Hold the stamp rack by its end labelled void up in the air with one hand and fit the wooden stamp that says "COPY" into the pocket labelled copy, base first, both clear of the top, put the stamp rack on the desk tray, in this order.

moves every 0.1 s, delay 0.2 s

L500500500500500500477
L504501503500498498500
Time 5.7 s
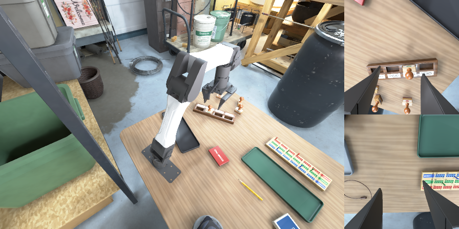C548 R652630277500600501430500572075 L548630383500600500430501571075

L511502507501496496500
L521505512502493492500
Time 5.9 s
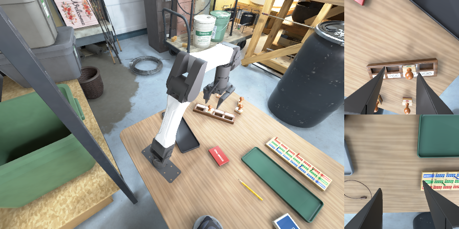C548 R652630277500600501430500572075 L548630383501600500430501571052

L530507516503490488500
L537508520504488485500
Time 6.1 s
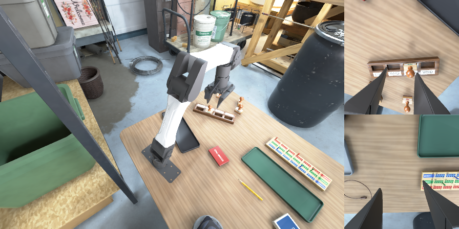C548 R652630277500600501430500572075 L550630385503600501428502569052

L541507522504487484500
L542507524504486484500
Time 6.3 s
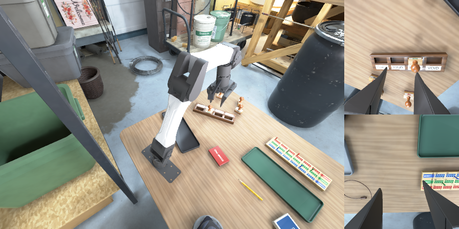C548 R652630277500600501430500572075 L556631388511599503424507564052

L543507526504486484500
L542508527504486483500
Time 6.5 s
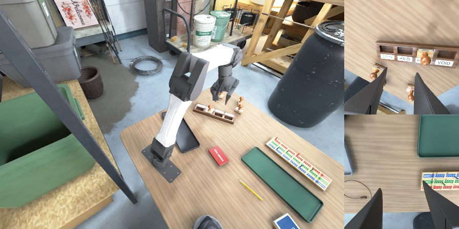C548 R652630277500600501430500572075 L565633393523597509419514556052

L542508526504486483500
L540509525503486484500
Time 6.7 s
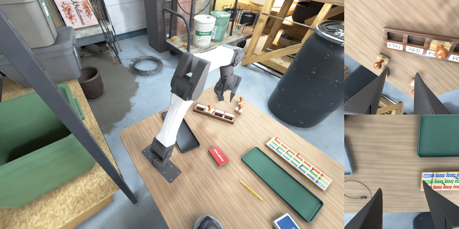C548 R652630277500600501430500572075 L571634397530595513416519551052

L538509524503486484500
L535508521503488486500
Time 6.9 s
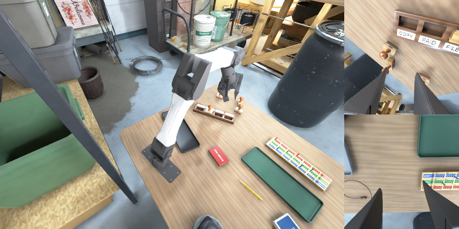C548 R652630277500600501430500572075 L580636403540590520414529543052

L530506518503490488500
L524506514502492490500
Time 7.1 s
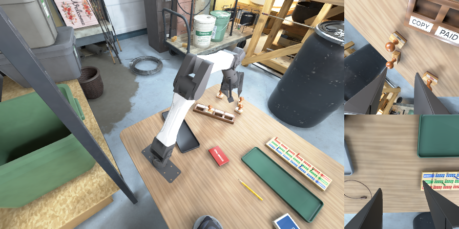C548 R652630277500600501430500572075 L587637407546585525414536536052

L518505510501494492500
L512504507501496495500
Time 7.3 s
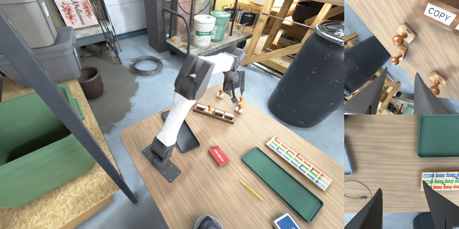C548 R652630277500600501430500572075 L591638409550582528415540533052

hold
hold
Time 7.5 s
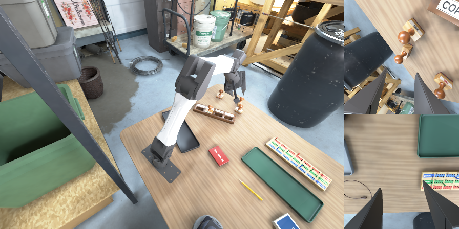C548 R652630277500600501430500572075 L594639411552579531416544530052

hold
L502502500
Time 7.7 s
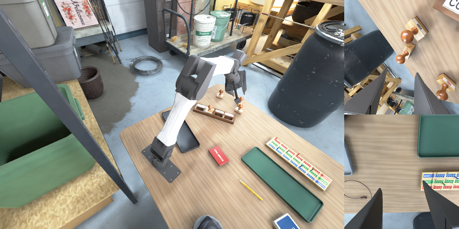C548 R652630277500600501430500572075 L594639412553579532416545530052

L506506501499500500500
L511511502
L515515504
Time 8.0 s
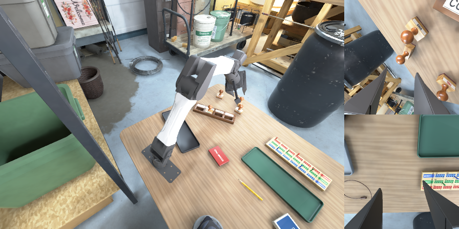C548 R652630277500600501430500572075 L595639411553579531416545530052

L516518506
L515518507
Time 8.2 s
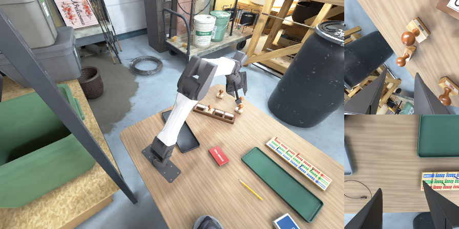C548 R652630277500600501430500572075 L598642412553579531416545530052

L513517506
L510513505
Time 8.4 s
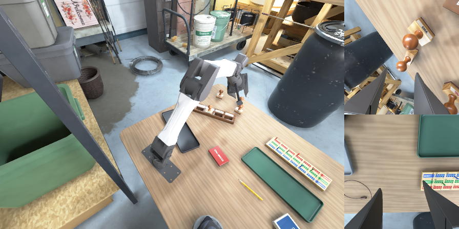C548 R652630277500600501430500572075 L600645413553579530416545530052

L507509504
L504505503
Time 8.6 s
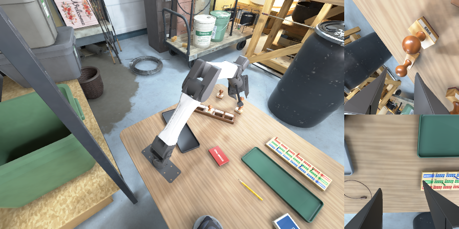C548 R652630277500600501430500572075 L602648414553579530416545530052

hold
L501501502500500500500
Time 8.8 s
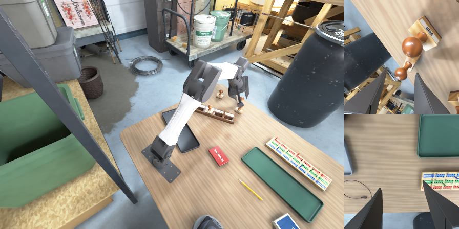C548 R652630277500600501430500572075 L603649414553579530416545530052

hold
hold
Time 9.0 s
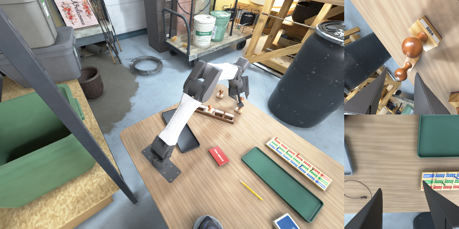C548 R652630277500600501430500572075 L603649415553579530416545530052

L500501499500500500463
hold
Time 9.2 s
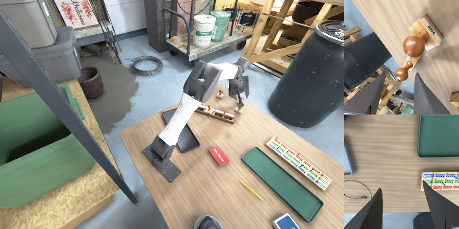C548 R652630277500600501430500572075 L603649415553579531416545530052

hold
hold
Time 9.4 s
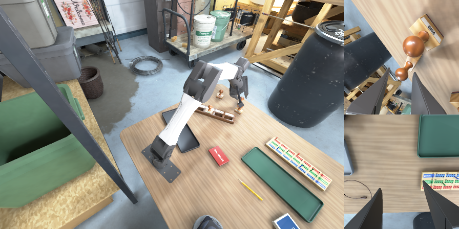C548 R652630277500600501430500572075 L603649415554579530416545530021

hold
hold
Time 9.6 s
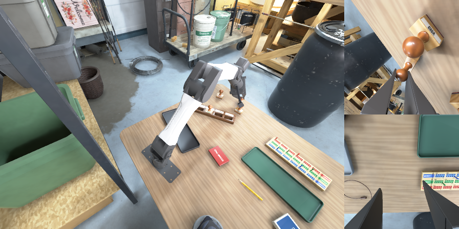C548 R652630277500600501430500572075 L603649415554579530416546530020

hold
L500501500500500500490
hold
L500500500
hold
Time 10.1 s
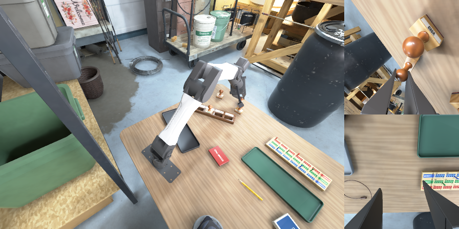C548 R652630277500600501430500572075 L603649415554579530416546530020

hold
L500492499
L499481498
L499466497500499500500
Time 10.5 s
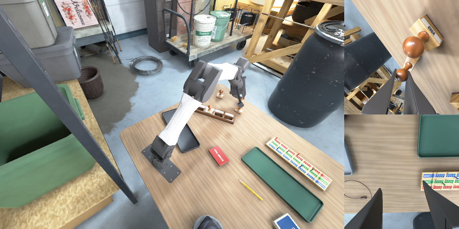C548 R652630277500600501430500572075 L603649415554579530416546530020

L498454494
L496449487500497500500
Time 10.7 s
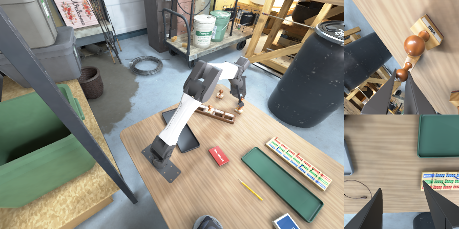C548 R652630277500600501430500572075 L603647414553579530416545530020

L492451478500494500500
L486463466500491500500
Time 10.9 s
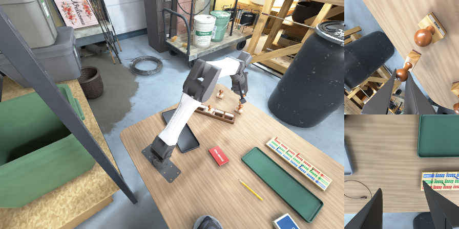C548 R652630277500600501430500572075 L603639414553579531416545530020

L482477456501489500500
L479490449501487500500
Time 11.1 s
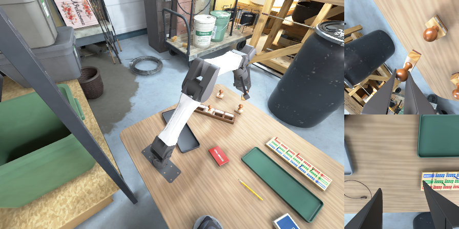C548 R652630277500600501430500572075 L602630410552579532415545527020

L479495447501487499500
L478499448501486499500
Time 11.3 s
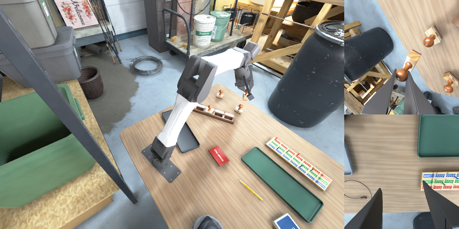C548 R652630277500600501430500572075 L598625402550579536413545522020

L479501449501487499500
L479501448501486499500
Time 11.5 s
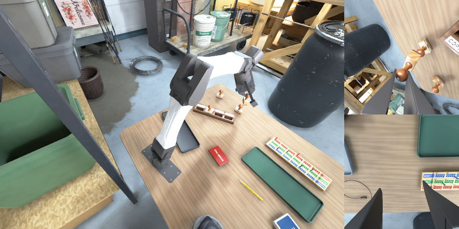C548 R652630277500600501430500572075 L595624392547579540412545515020

L479500447501486499500
L479499447501486499500
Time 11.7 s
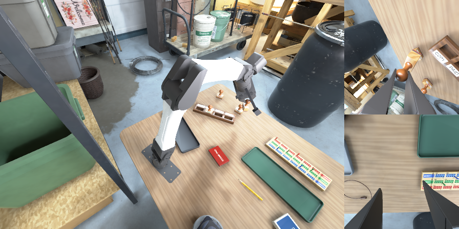C548 R652630277500600501430500572075 L590625380543578545411546506020

L477502447501487500500
L477509449501487500500
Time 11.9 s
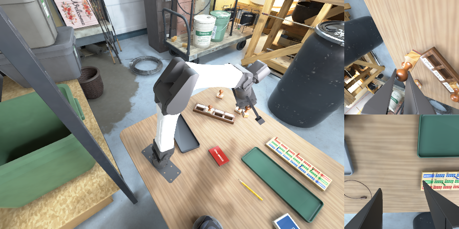C548 R652630277500600501430500572075 L587625373541578548411546500020

L478518453501488500500
L482529464501490500500
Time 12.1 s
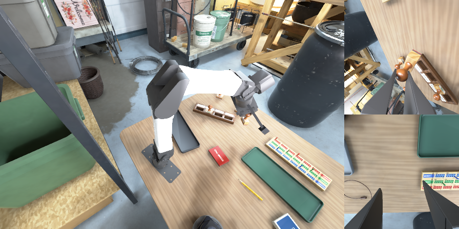C548 R652630277500600501430500572075 L583625362537577551412547493020

L487536476501493500500
L491536486501495500500
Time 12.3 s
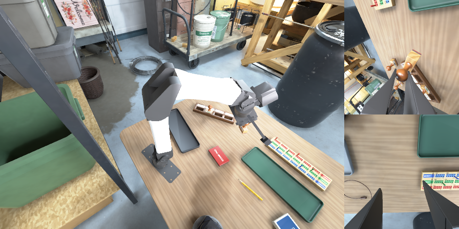C548 R652630277500600501430500572075 L579628353533577554413547486020

L495530491
L498522495
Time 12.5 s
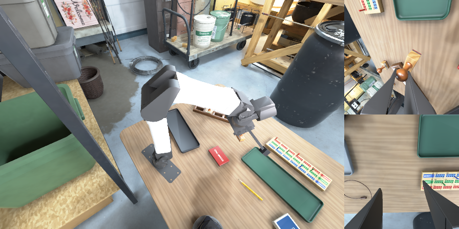C548 R652630277500600501430500572075 L577634348530577556413546482020

L499516497500498499500
hold
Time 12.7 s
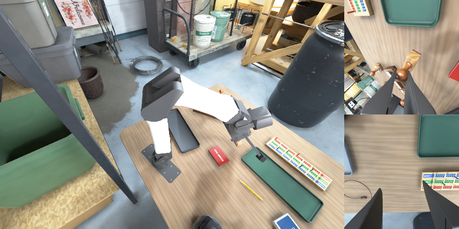C548 R652630277500600501430500572075 L575642346529577557413546481020

L500504500
hold
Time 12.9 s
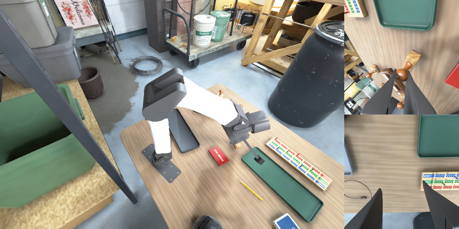C548 R652630277500600501430500572075 L575644345529577557414547480020

hold
L501504500501500501500
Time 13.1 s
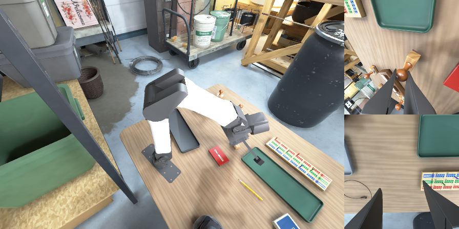C548 R652630277500600501430500572075 L575645345528577557414547480020

L501508499501500502500
L501509499501500502500
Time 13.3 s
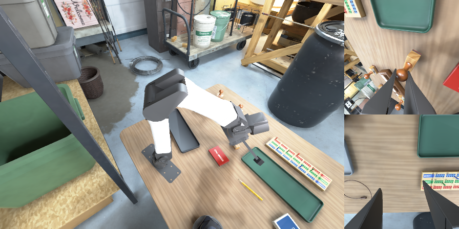C548 R652630277500600501430500572075 L575645345528577557414547480020

L501507500
L501504501
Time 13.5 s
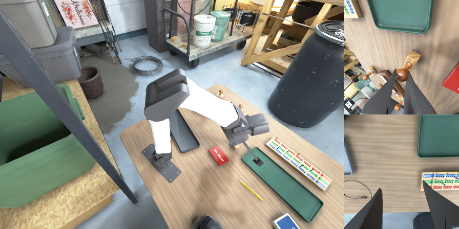C548 R652630277500600501430500572075 L575646345527578557413545480020

hold
hold
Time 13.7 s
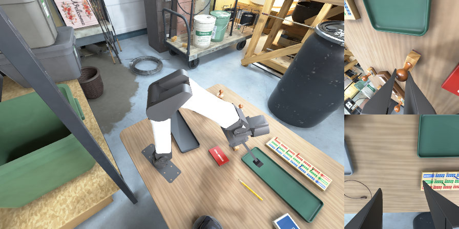C548 R652630277500600501430500572075 L575647345527577557413545481020

R500500500500500500477 L500504499500500501540
L500504499500500501540
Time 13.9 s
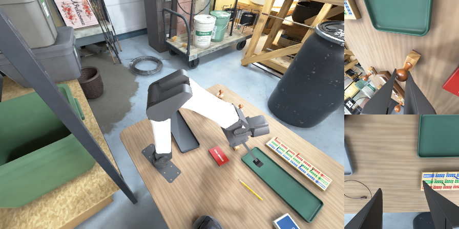C548 R652630277500600501430500572075 L575647345527577558413545480020

L499503499499500501540
L500501500499500500533
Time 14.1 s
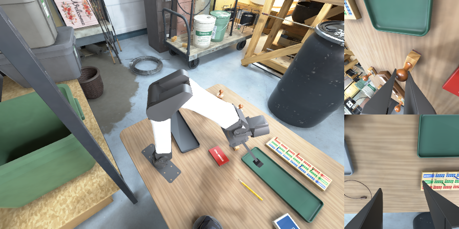C548 R652630277500600501430500572064 L575647345527577558413545481020

hold
hold
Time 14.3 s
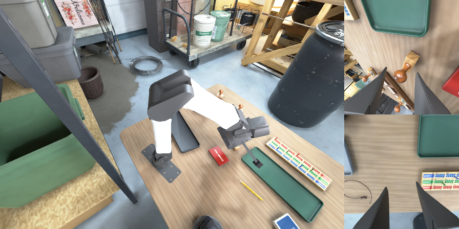C548 R652630277500600501430500572052 L575648345526577558412544481060

R499500500500499500500 L500500499
R495500503500495500500 L499496497
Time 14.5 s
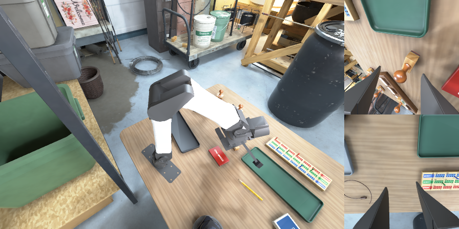C548 R652630277500600501430500572052 L575648345526577558412544481075

R491501507501491499500 L498491496
R485501512502485498500 L497484494
R482502516502482497500 L495479493499499499500
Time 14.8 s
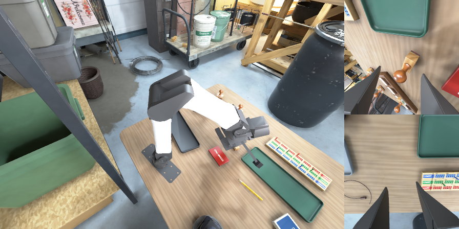C548 R651630278500600500429499570052 L575648345526577558412544481075

R480501518502479497500 L491477499497497499500
R480501519502478497500 L487478508494495500500
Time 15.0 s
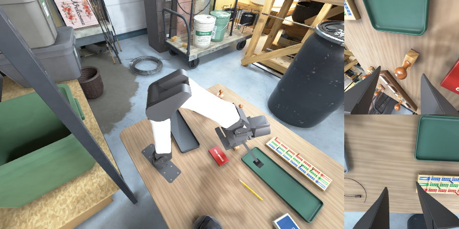C548 R648630280501600502422499562052 L574644343526578557412544481075

R480501519502478497500 L486483515492493500500
R480501518502478497500 L485490521490492499500
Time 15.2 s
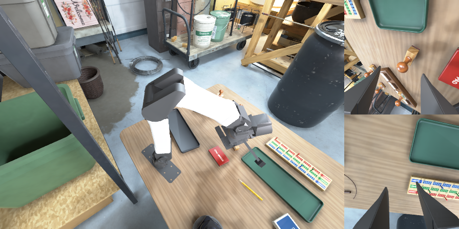C548 R645631283502600503416500554052 L573641343526578557413544479075

R479501518502478497500 L485496525489491499500
R479501517502478497500 L485499526489492499500
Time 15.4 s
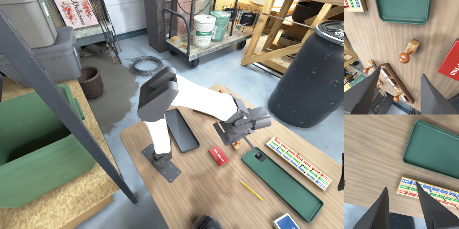C548 R641631286503600505409501542052 L571638346524581554414543473075

R479502518502478497500 L484500527489492500500
R479502519502478497500 L484499526489492499500
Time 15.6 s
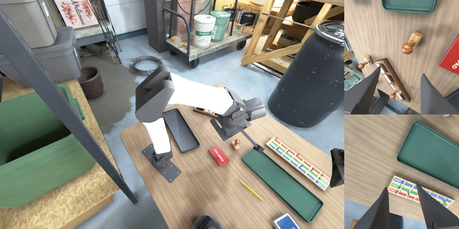C548 R636631291503600507403502525052 L567637352521585549417541463075

R479501519502478497500 L485498526489492499500
R480500518502478497500 L486498526489492499500
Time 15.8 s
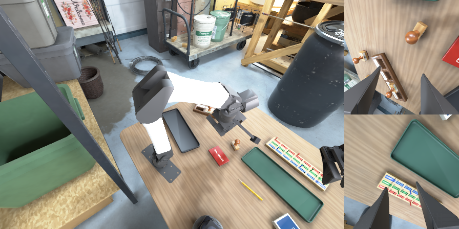C548 R632632294504600509401503512052 L564637357518588544419539456075

R480500518502478497500 L486499526489492500500
R480501518502478497500 L484501526489492500500
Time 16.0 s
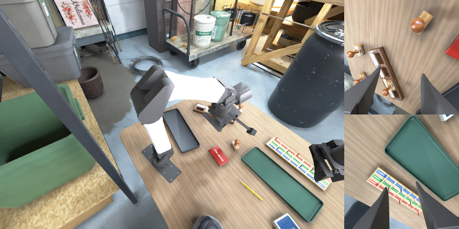C548 R628632297504599510400504498052 L562636362517591539422537449075

R480501518502478497500 L484501527489492500500
R479501518502478496500 L485501527489492500500
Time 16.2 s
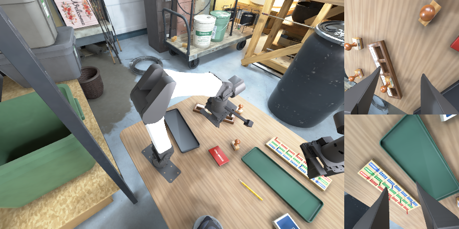C548 R624632301503599512401505484052 L559636367515593533425533443075

R479502519502478496500 L486500527489492499500
R479503519502478497500 L485500527489492499500
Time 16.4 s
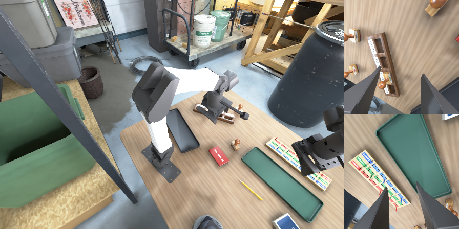C548 R621632303503599514404506474052 L557637370514595529428530438075

R479502520502479497500 L486501527489492499500
R479502520502479497500 L486502527489492500500
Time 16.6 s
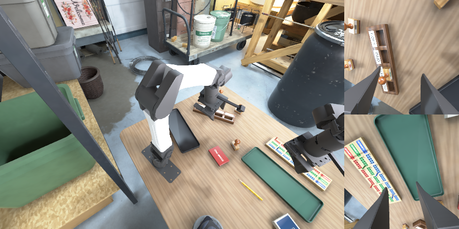C548 R617632306503599515409509460052 L554637376513596523431526432075

R479502520502478497500 L486501526489492500500
R479502520502478497500 L486501526489492499500
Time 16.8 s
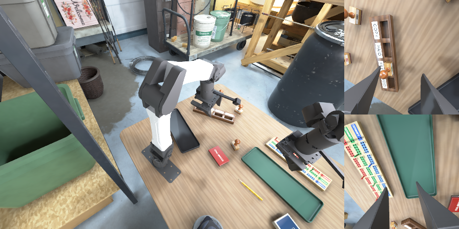C548 R612633311502598517417511446052 L551637382512598516436520425075

R479502520503478498500 L486501525490492499500
R480502520503478498500 L486502523490492499500
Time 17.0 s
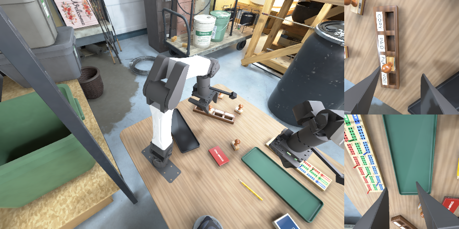C548 R608633313501598518423513437052 L549637386512599512440516422075

R479502520502478498500 L487503522490493499500
R479502521502478497500 L489505520491493499500
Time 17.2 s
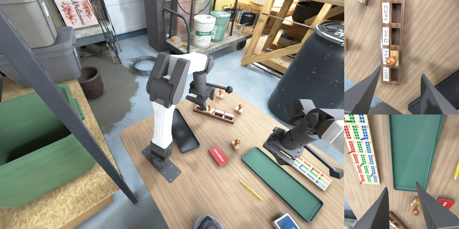C548 R605633317500598520433515428052 L547637391512599506444512418075

R479502521502478497500 L491508517492494499500
R479502520503478498500 L493510515493495500500
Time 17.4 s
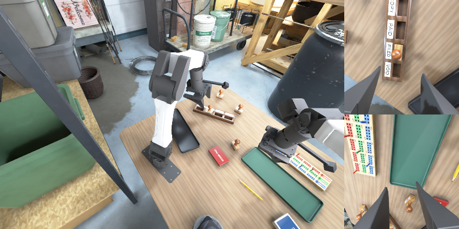C548 R601634320499598521444517419052 L544638395512599500448507415075

R479502519503478498500 L495511512495497500500
R478502519502478498500 L496511509496498499500
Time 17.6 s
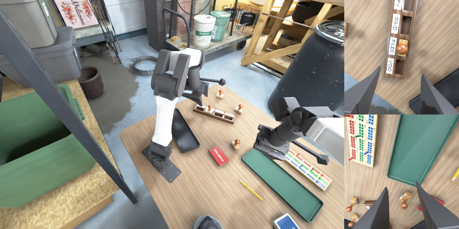C548 R596634325497598522459519411052 L542639399513599495453502412075

R478502520502478498500 L497508505497499499500
R477502519502478498500 L498506504498499499500
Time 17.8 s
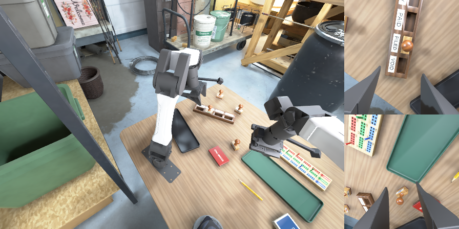C548 R593634327496597523468521407052 L541641401512599493455500411075

R477502517502478498500 L499503502
R478502517502479498500
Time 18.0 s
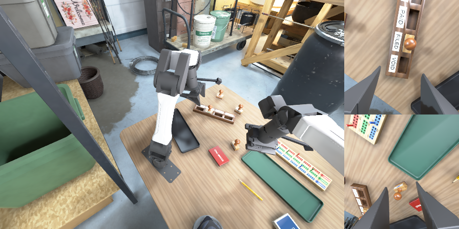C548 R588635332493597524485523404052 L540643403513599491456498410075

R480502515502481498500
R483503513501484498500
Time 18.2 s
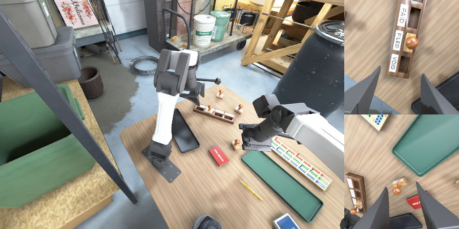C548 R585635334492597524496524403052 L540643403513599491456497410075

R486503511501486499500
R489502509500488499500
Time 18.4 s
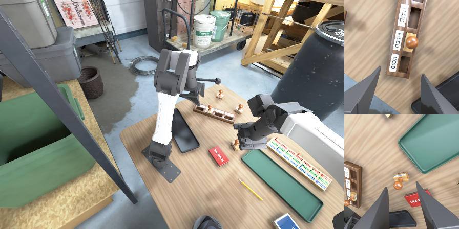C548 R581635338490596524511525404052 L540643403513599491456497410075

R492501506
hold
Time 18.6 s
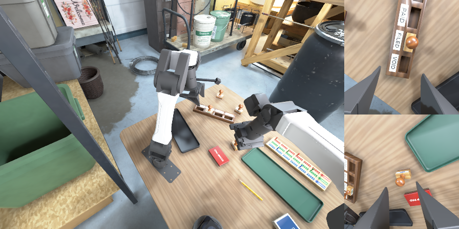C548 R578636340489596524519526405052 L540643403513599491456497410075

hold
hold
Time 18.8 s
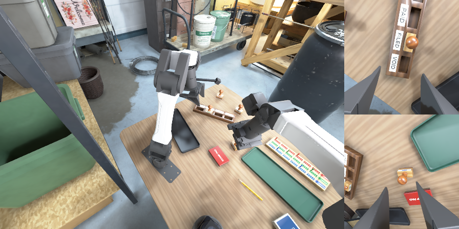C548 R577636341489596524522526406052 L540643403513599491456497410075

R497508501496500501500 L502508501500500500500
R494516502493501501500 L504517501
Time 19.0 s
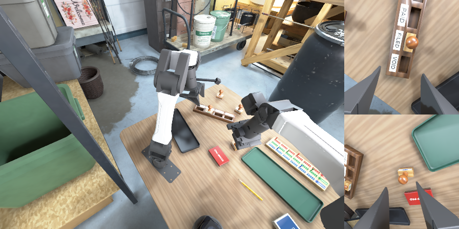C548 R577636341489596524522526406052 L540643403513599491456497410075

R492522503492501501500 L504525501500500501500
R492525504493501501500 L504527500
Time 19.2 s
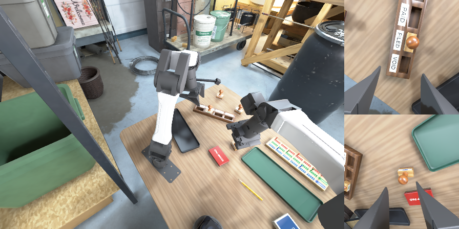C548 R576638342488597520522522405052 L540646403513599491456497410075

R494524504 L504526499
R496521502 L504522499
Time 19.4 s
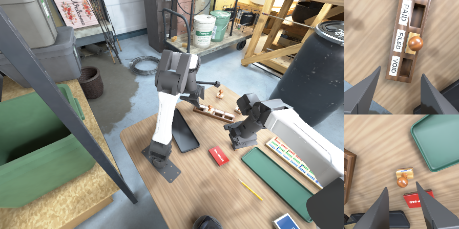C548 R575641342488598517522519404052 L541649403513599491456497410075

R498516502 L503517499
R498513501 L501512499500500500500
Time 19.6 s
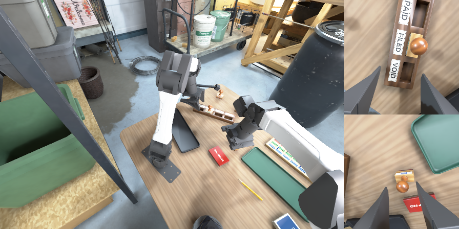C548 R574645343488598515521517404052 L542654403512599491456497410075

R498508501 L500507499
hold
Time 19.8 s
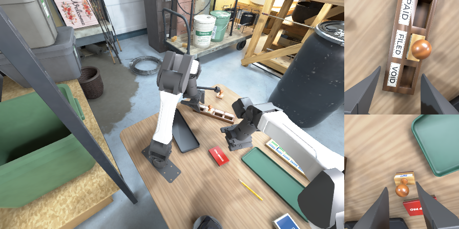C548 R574648343488598515521517404052 L542657403512599491456497410075

hold
R499502500
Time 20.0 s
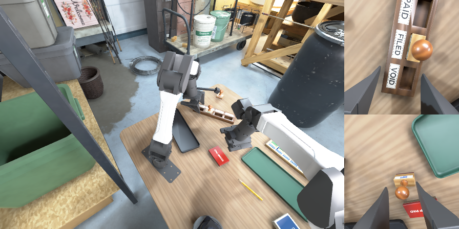C548 R574649343488598515521517404052 L542658402513599491456497410075

R499502500500501500463 L500502500500500500470
hold
hold
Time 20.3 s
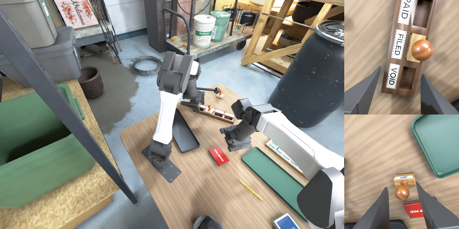C548 R574649343488598514521517404052 L542658402513599491456497410075

hold
hold
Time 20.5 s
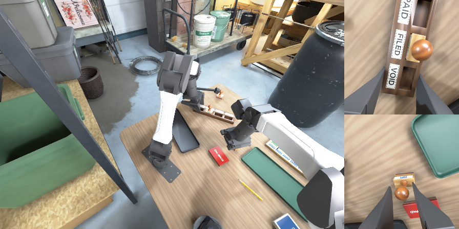C548 R574649343488598515521517404027 L542658402513599491456497410059

hold
R499493499 L500491500
R498484498501500500490 L500481498500501500500
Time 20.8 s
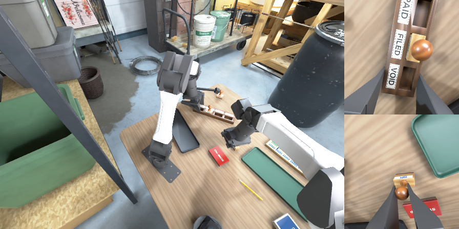C548 R574649343488598515521517404021 L542658402513599491456497410059

R498472497503499500500 L502470487500505500500
R497463495505499500500 L504466474500511499500
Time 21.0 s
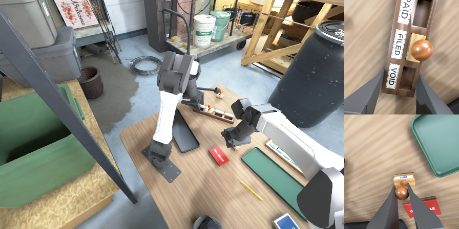C548 R574648343488598515521517404021 L542656402512599490456497410059

R495454490506497498500 L506470460499516499500
R492452484506494496500 L507479451498520499500
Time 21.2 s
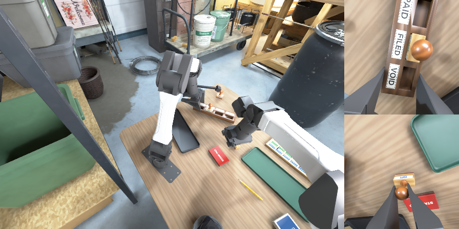C548 R573643342488598516522519404021 L542651400510599491453497412059

R489456476506490494500 L506486445498522499500
R487464471505487492500 L506488443498522499500
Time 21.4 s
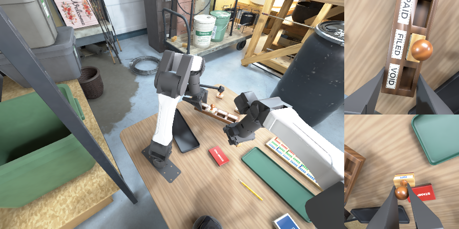C548 R572634341488597520524522405021 L543646393509599489444496418059

R487474470505487492500 L506489445498521499500
R487483473505488493500 L506490448498520499500
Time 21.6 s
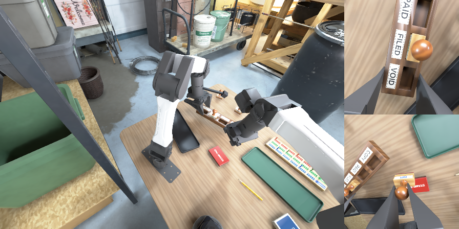C548 R570627336490597523531525408021 L544644383508599487432496427059

R488491477505490494500 L505492454498518500500
R490497483505492495500 L504493462499515500500
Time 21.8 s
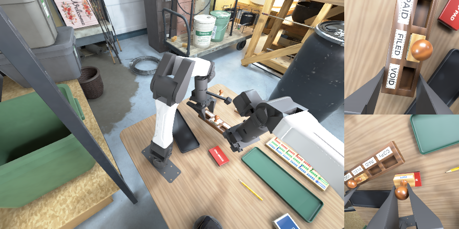C548 R567622331493597525540526412021 L545642373506599486423495436059

R493500488504494496500 L503494471499511499500
R495501493503496497500 L502495478498507499500
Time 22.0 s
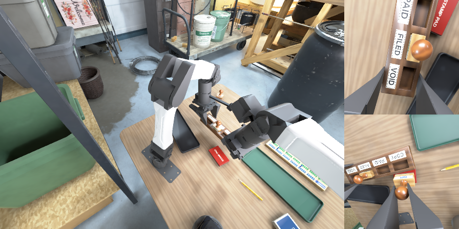C548 R565621326495596527546527415021 L546641365504599485417495445059

R498500497 L501496486498504499500
L500497492
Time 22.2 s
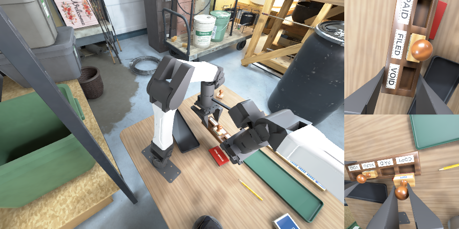C548 R564621324496596529549527417021 L546641361503599485413495451059

R500499501501499500500
hold
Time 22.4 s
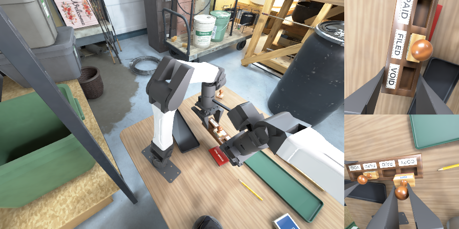C548 R563622323496595529550527418021 L546640359502599485412495453059

hold
R502504501502499501500
R504510501503500502500
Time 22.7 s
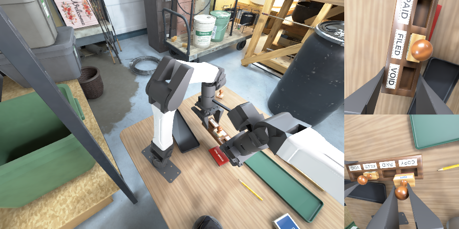C548 R563622324496595530550527418021 L546640359502599485412495453059

R503512501
R501509502
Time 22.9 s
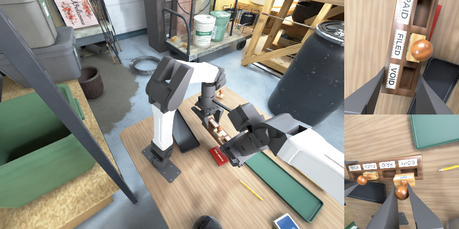C548 R564624323495595531550529418021 L546640359502599485412495453059

R500504502
R500501501
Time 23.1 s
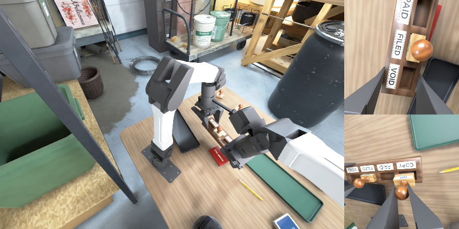C548 R564626324495595531550530418021 L546640359502599485412495453059

hold
hold
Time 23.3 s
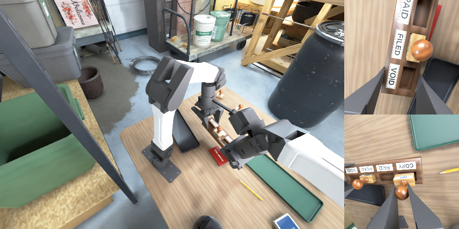C548 R565626324495595532549530418021 L546640359502599485412495453059

R499501501501499501500
R498504501501500502500
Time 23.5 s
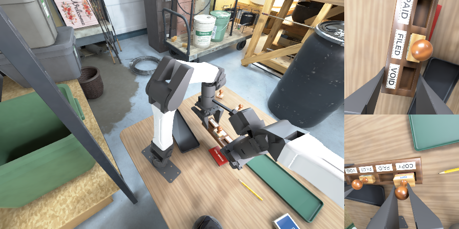C548 R565627324495595531549530418021 L546640359502599485412495453059

R498504500
R499503500
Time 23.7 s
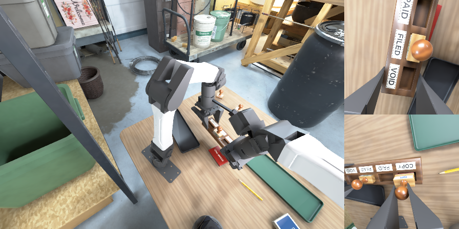C548 R565627324495595532549530418021 L546640359502599485412495453059

R499502497
R498502495
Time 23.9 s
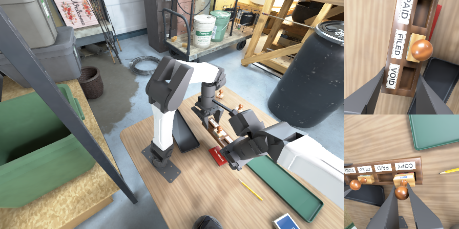C548 R564628323494595532549531418021 L546640359502599485412495453059

R499501496500500501500
R500503498497500502500
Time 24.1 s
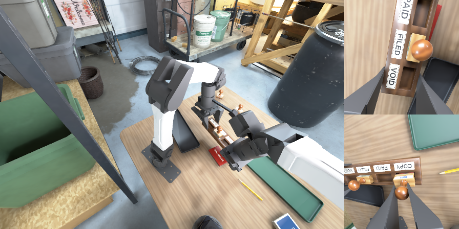C548 R564628323494594532549531419021 L546640359502599485412495453059

R501505500493501505500
R502507503489501507500
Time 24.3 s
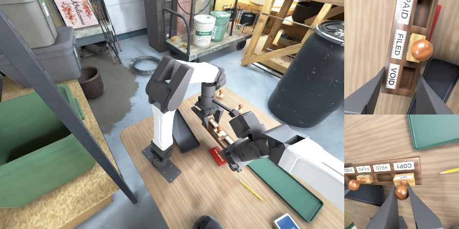C548 R564629323493595532549531419021 L546640359502599485412495453059

R503508505487500509500
R503507505487500509500
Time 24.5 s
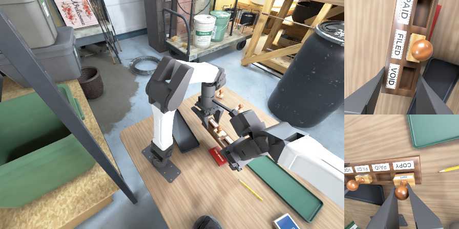C548 R564629323490596528548529417021 L546640359502599485412495453059

R502505503491500506500
hold
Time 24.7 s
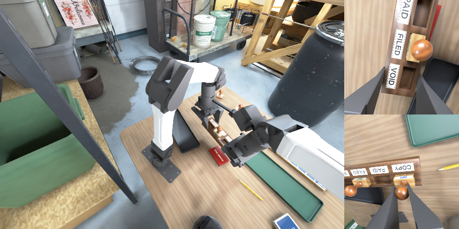C548 R565631324485597520546525415021 L546640359502599485412495453059

R502501501
hold
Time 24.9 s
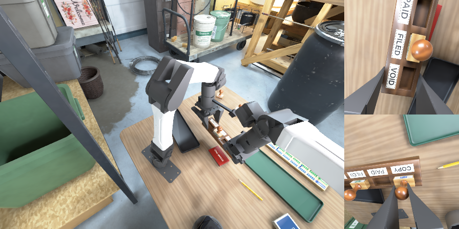C548 R565632325481597515545522413021 L546640359503599485412495453059

R500500500500500500500
hold
hold
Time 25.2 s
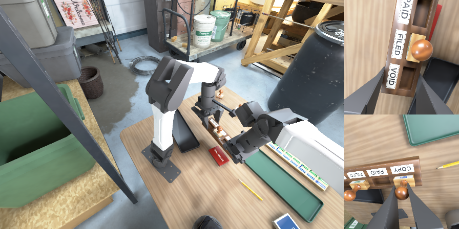C548 R565632325481597514545522413021 L546640359503599485412495453059

hold
R500500500500500500527
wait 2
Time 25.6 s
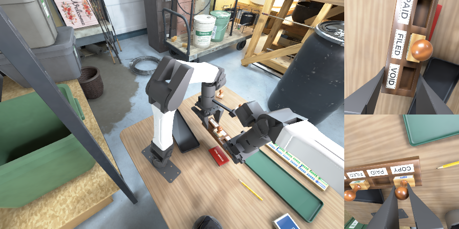C548 R565632325481597514545522413026 L546640359503599485412495453059

hold
hold
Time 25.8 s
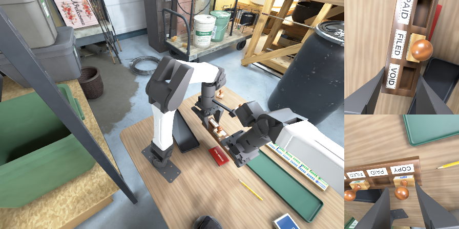C548 R565632325481597514545522413048 L546640359503599485412495453059

R501497500
R501493499500499500500
R502487499
R502482498
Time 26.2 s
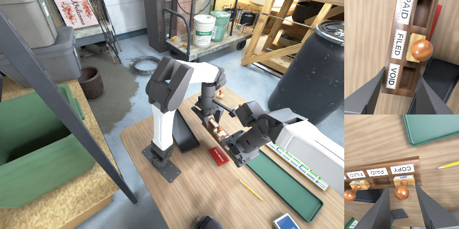C548 R565631325481597514545522413048 L546640359503599485412495453059

R505478495 L494498500
R507476490499500500500 L485499506498502500500
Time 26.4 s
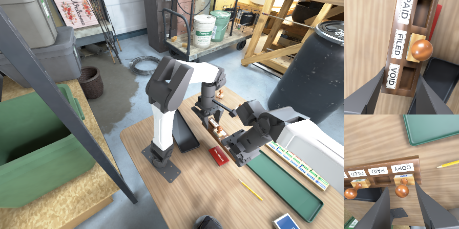C548 R565629324481597514545522413048 L546640359503599485412495453059

R511479483 L474500513497503500500
R512485478 L464501519497503499500
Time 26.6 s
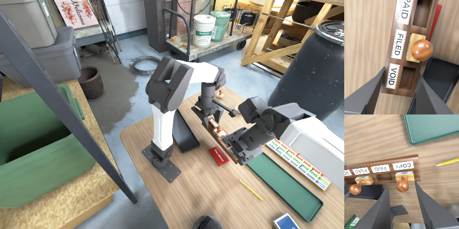C548 R566626324481597514545522413048 L546640360503599485412495453059

R513491476 L457502522496503499500
R513495477 L454502523496503499500
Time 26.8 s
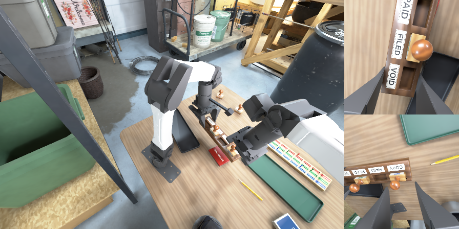C548 R568622321481597514545521413048 L541641362502599485411494454059

R512497479 L452502524496503499500
R510498482 L451502524496504499500
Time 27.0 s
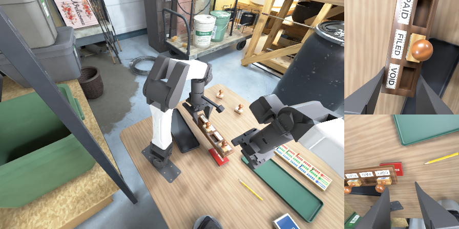C548 R570620317481597514545521413048 L533641367502599484410494456059

R507499485 L453504524496504499500
R506500489 L457506522496503499500
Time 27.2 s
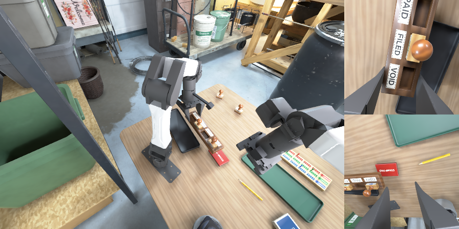C548 R573619313481597513545521413048 L525642372501599483410494457059

R504499492 L463509518496502499500
R503499494 L470511514497502499500
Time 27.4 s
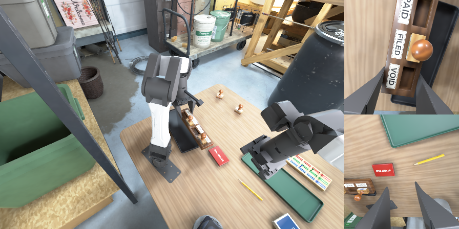C548 R575619310481597513545520413048 L516643378501598482409493460059

L479510509497502499500
R500499499 L486507505
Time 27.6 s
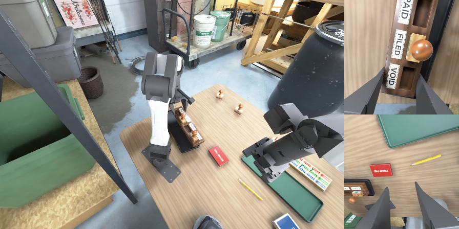C548 R576619308481597513545520413048 L508645382500598481408493461059

L493504501
hold
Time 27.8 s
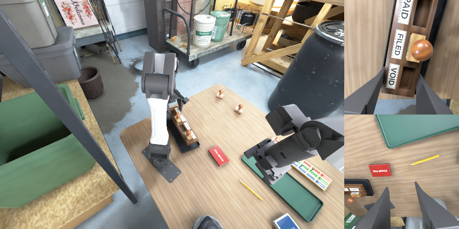C548 R576619307481597513545520413048 L504648385500598481408493462059

L500499496
hold
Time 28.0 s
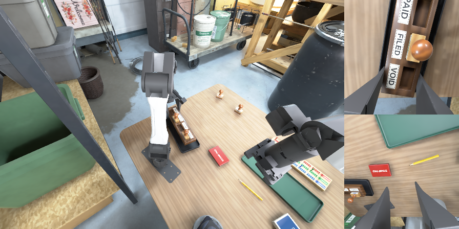C548 R576619307481597513545520413048 L502649386500598481407493463059

hold
L500503495496500500500
L499509494495500500500
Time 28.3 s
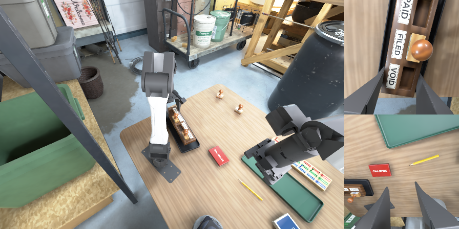C548 R576619307481597513545520413048 L502649386500598481407493463059

L499513494
L499513494
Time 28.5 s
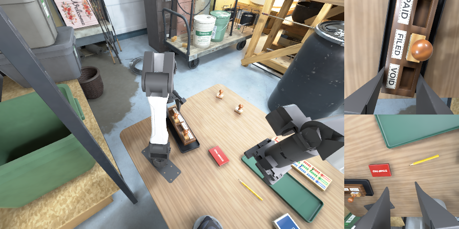C548 R576619307481597513545520413048 L501650386500598479408492463059

L500511494
L500507495
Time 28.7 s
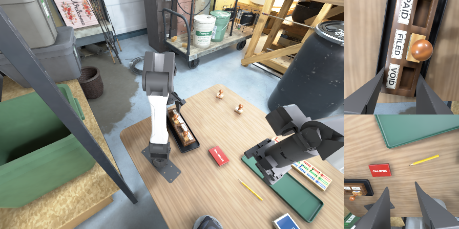C548 R576619307481597513545520413048 L501654386500598478408492463059

L500504496
hold
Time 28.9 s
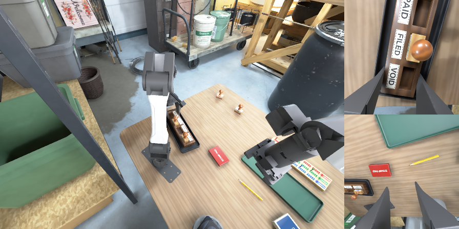C548 R576619307481597513545520413048 L501655385500597478408492463059

hold
L500502498499501500510
hold
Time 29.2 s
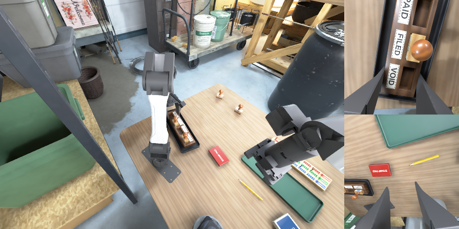C548 R576619307481597513545520413048 L501655385500597477408492463059

hold
L499501500
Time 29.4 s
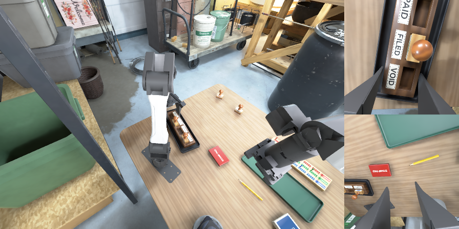C548 R576619307481597513545520413048 L501655385500597476407491463069

L499498501
L500491502501500499500
L500482504503500499500
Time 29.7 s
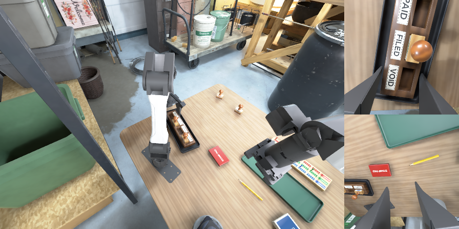C548 R576619307481597513545520413048 L501655385500597476407491463069

L500471505506500499500
L499464506508501498500
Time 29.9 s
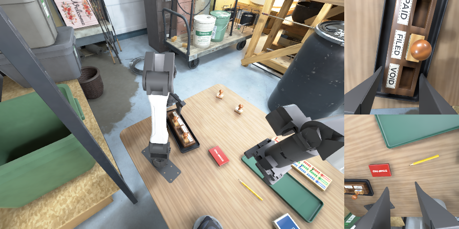C548 R576619307481597513545520413048 L501654385501597477407492463069

L498462507509501497500
L499465506509500497500
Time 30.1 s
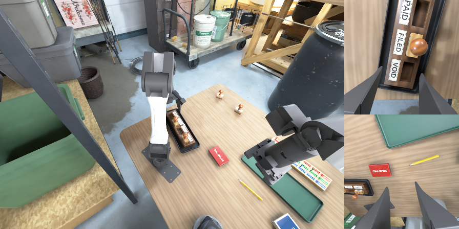C548 R576619307481597513545520413048 L501648386501598481407494463069

L500469505508500498500
L501474503507500498500
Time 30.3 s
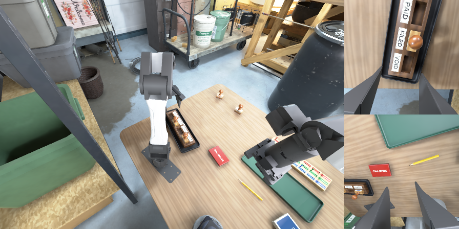C548 R576619307481597513545520413048 L501641388503599487407498463069

L501481502
L502487501503501499500
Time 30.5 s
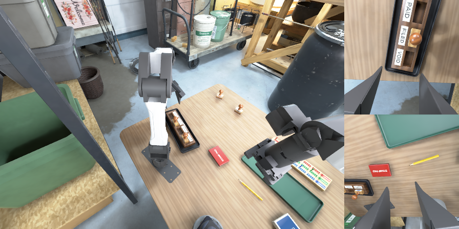C548 R576619307481597513545520413048 L501635389504600493407501462069

L501492500
hold
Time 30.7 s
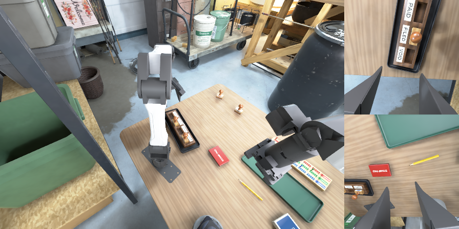C548 R576619307481597513545520413048 L501632389504600495407502463069

hold
L501499500500500499500
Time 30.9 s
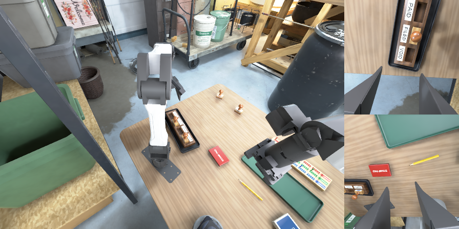C548 R576619307481597513545520413048 L501632389504600496407502463069

hold
hold
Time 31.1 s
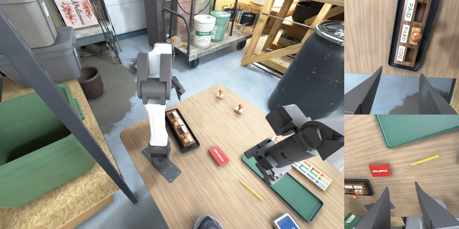C548 R576619307481597513545520413048 L501632389504600496407502463069

hold
hold
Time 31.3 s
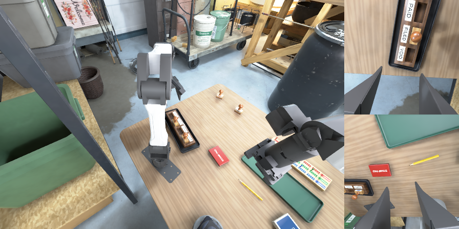C548 R576619307481597513545520413048 L501632389505600496407503463069

hold
hold
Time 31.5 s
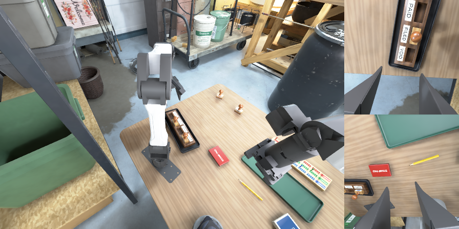C548 R576619307481597513545520413048 L501632389505600496407503463069

hold
hold
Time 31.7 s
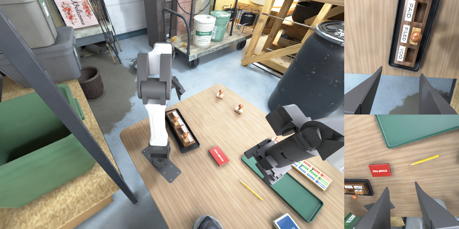C548 R576619307481597513545520413048 L501632389505600496407503463069

done
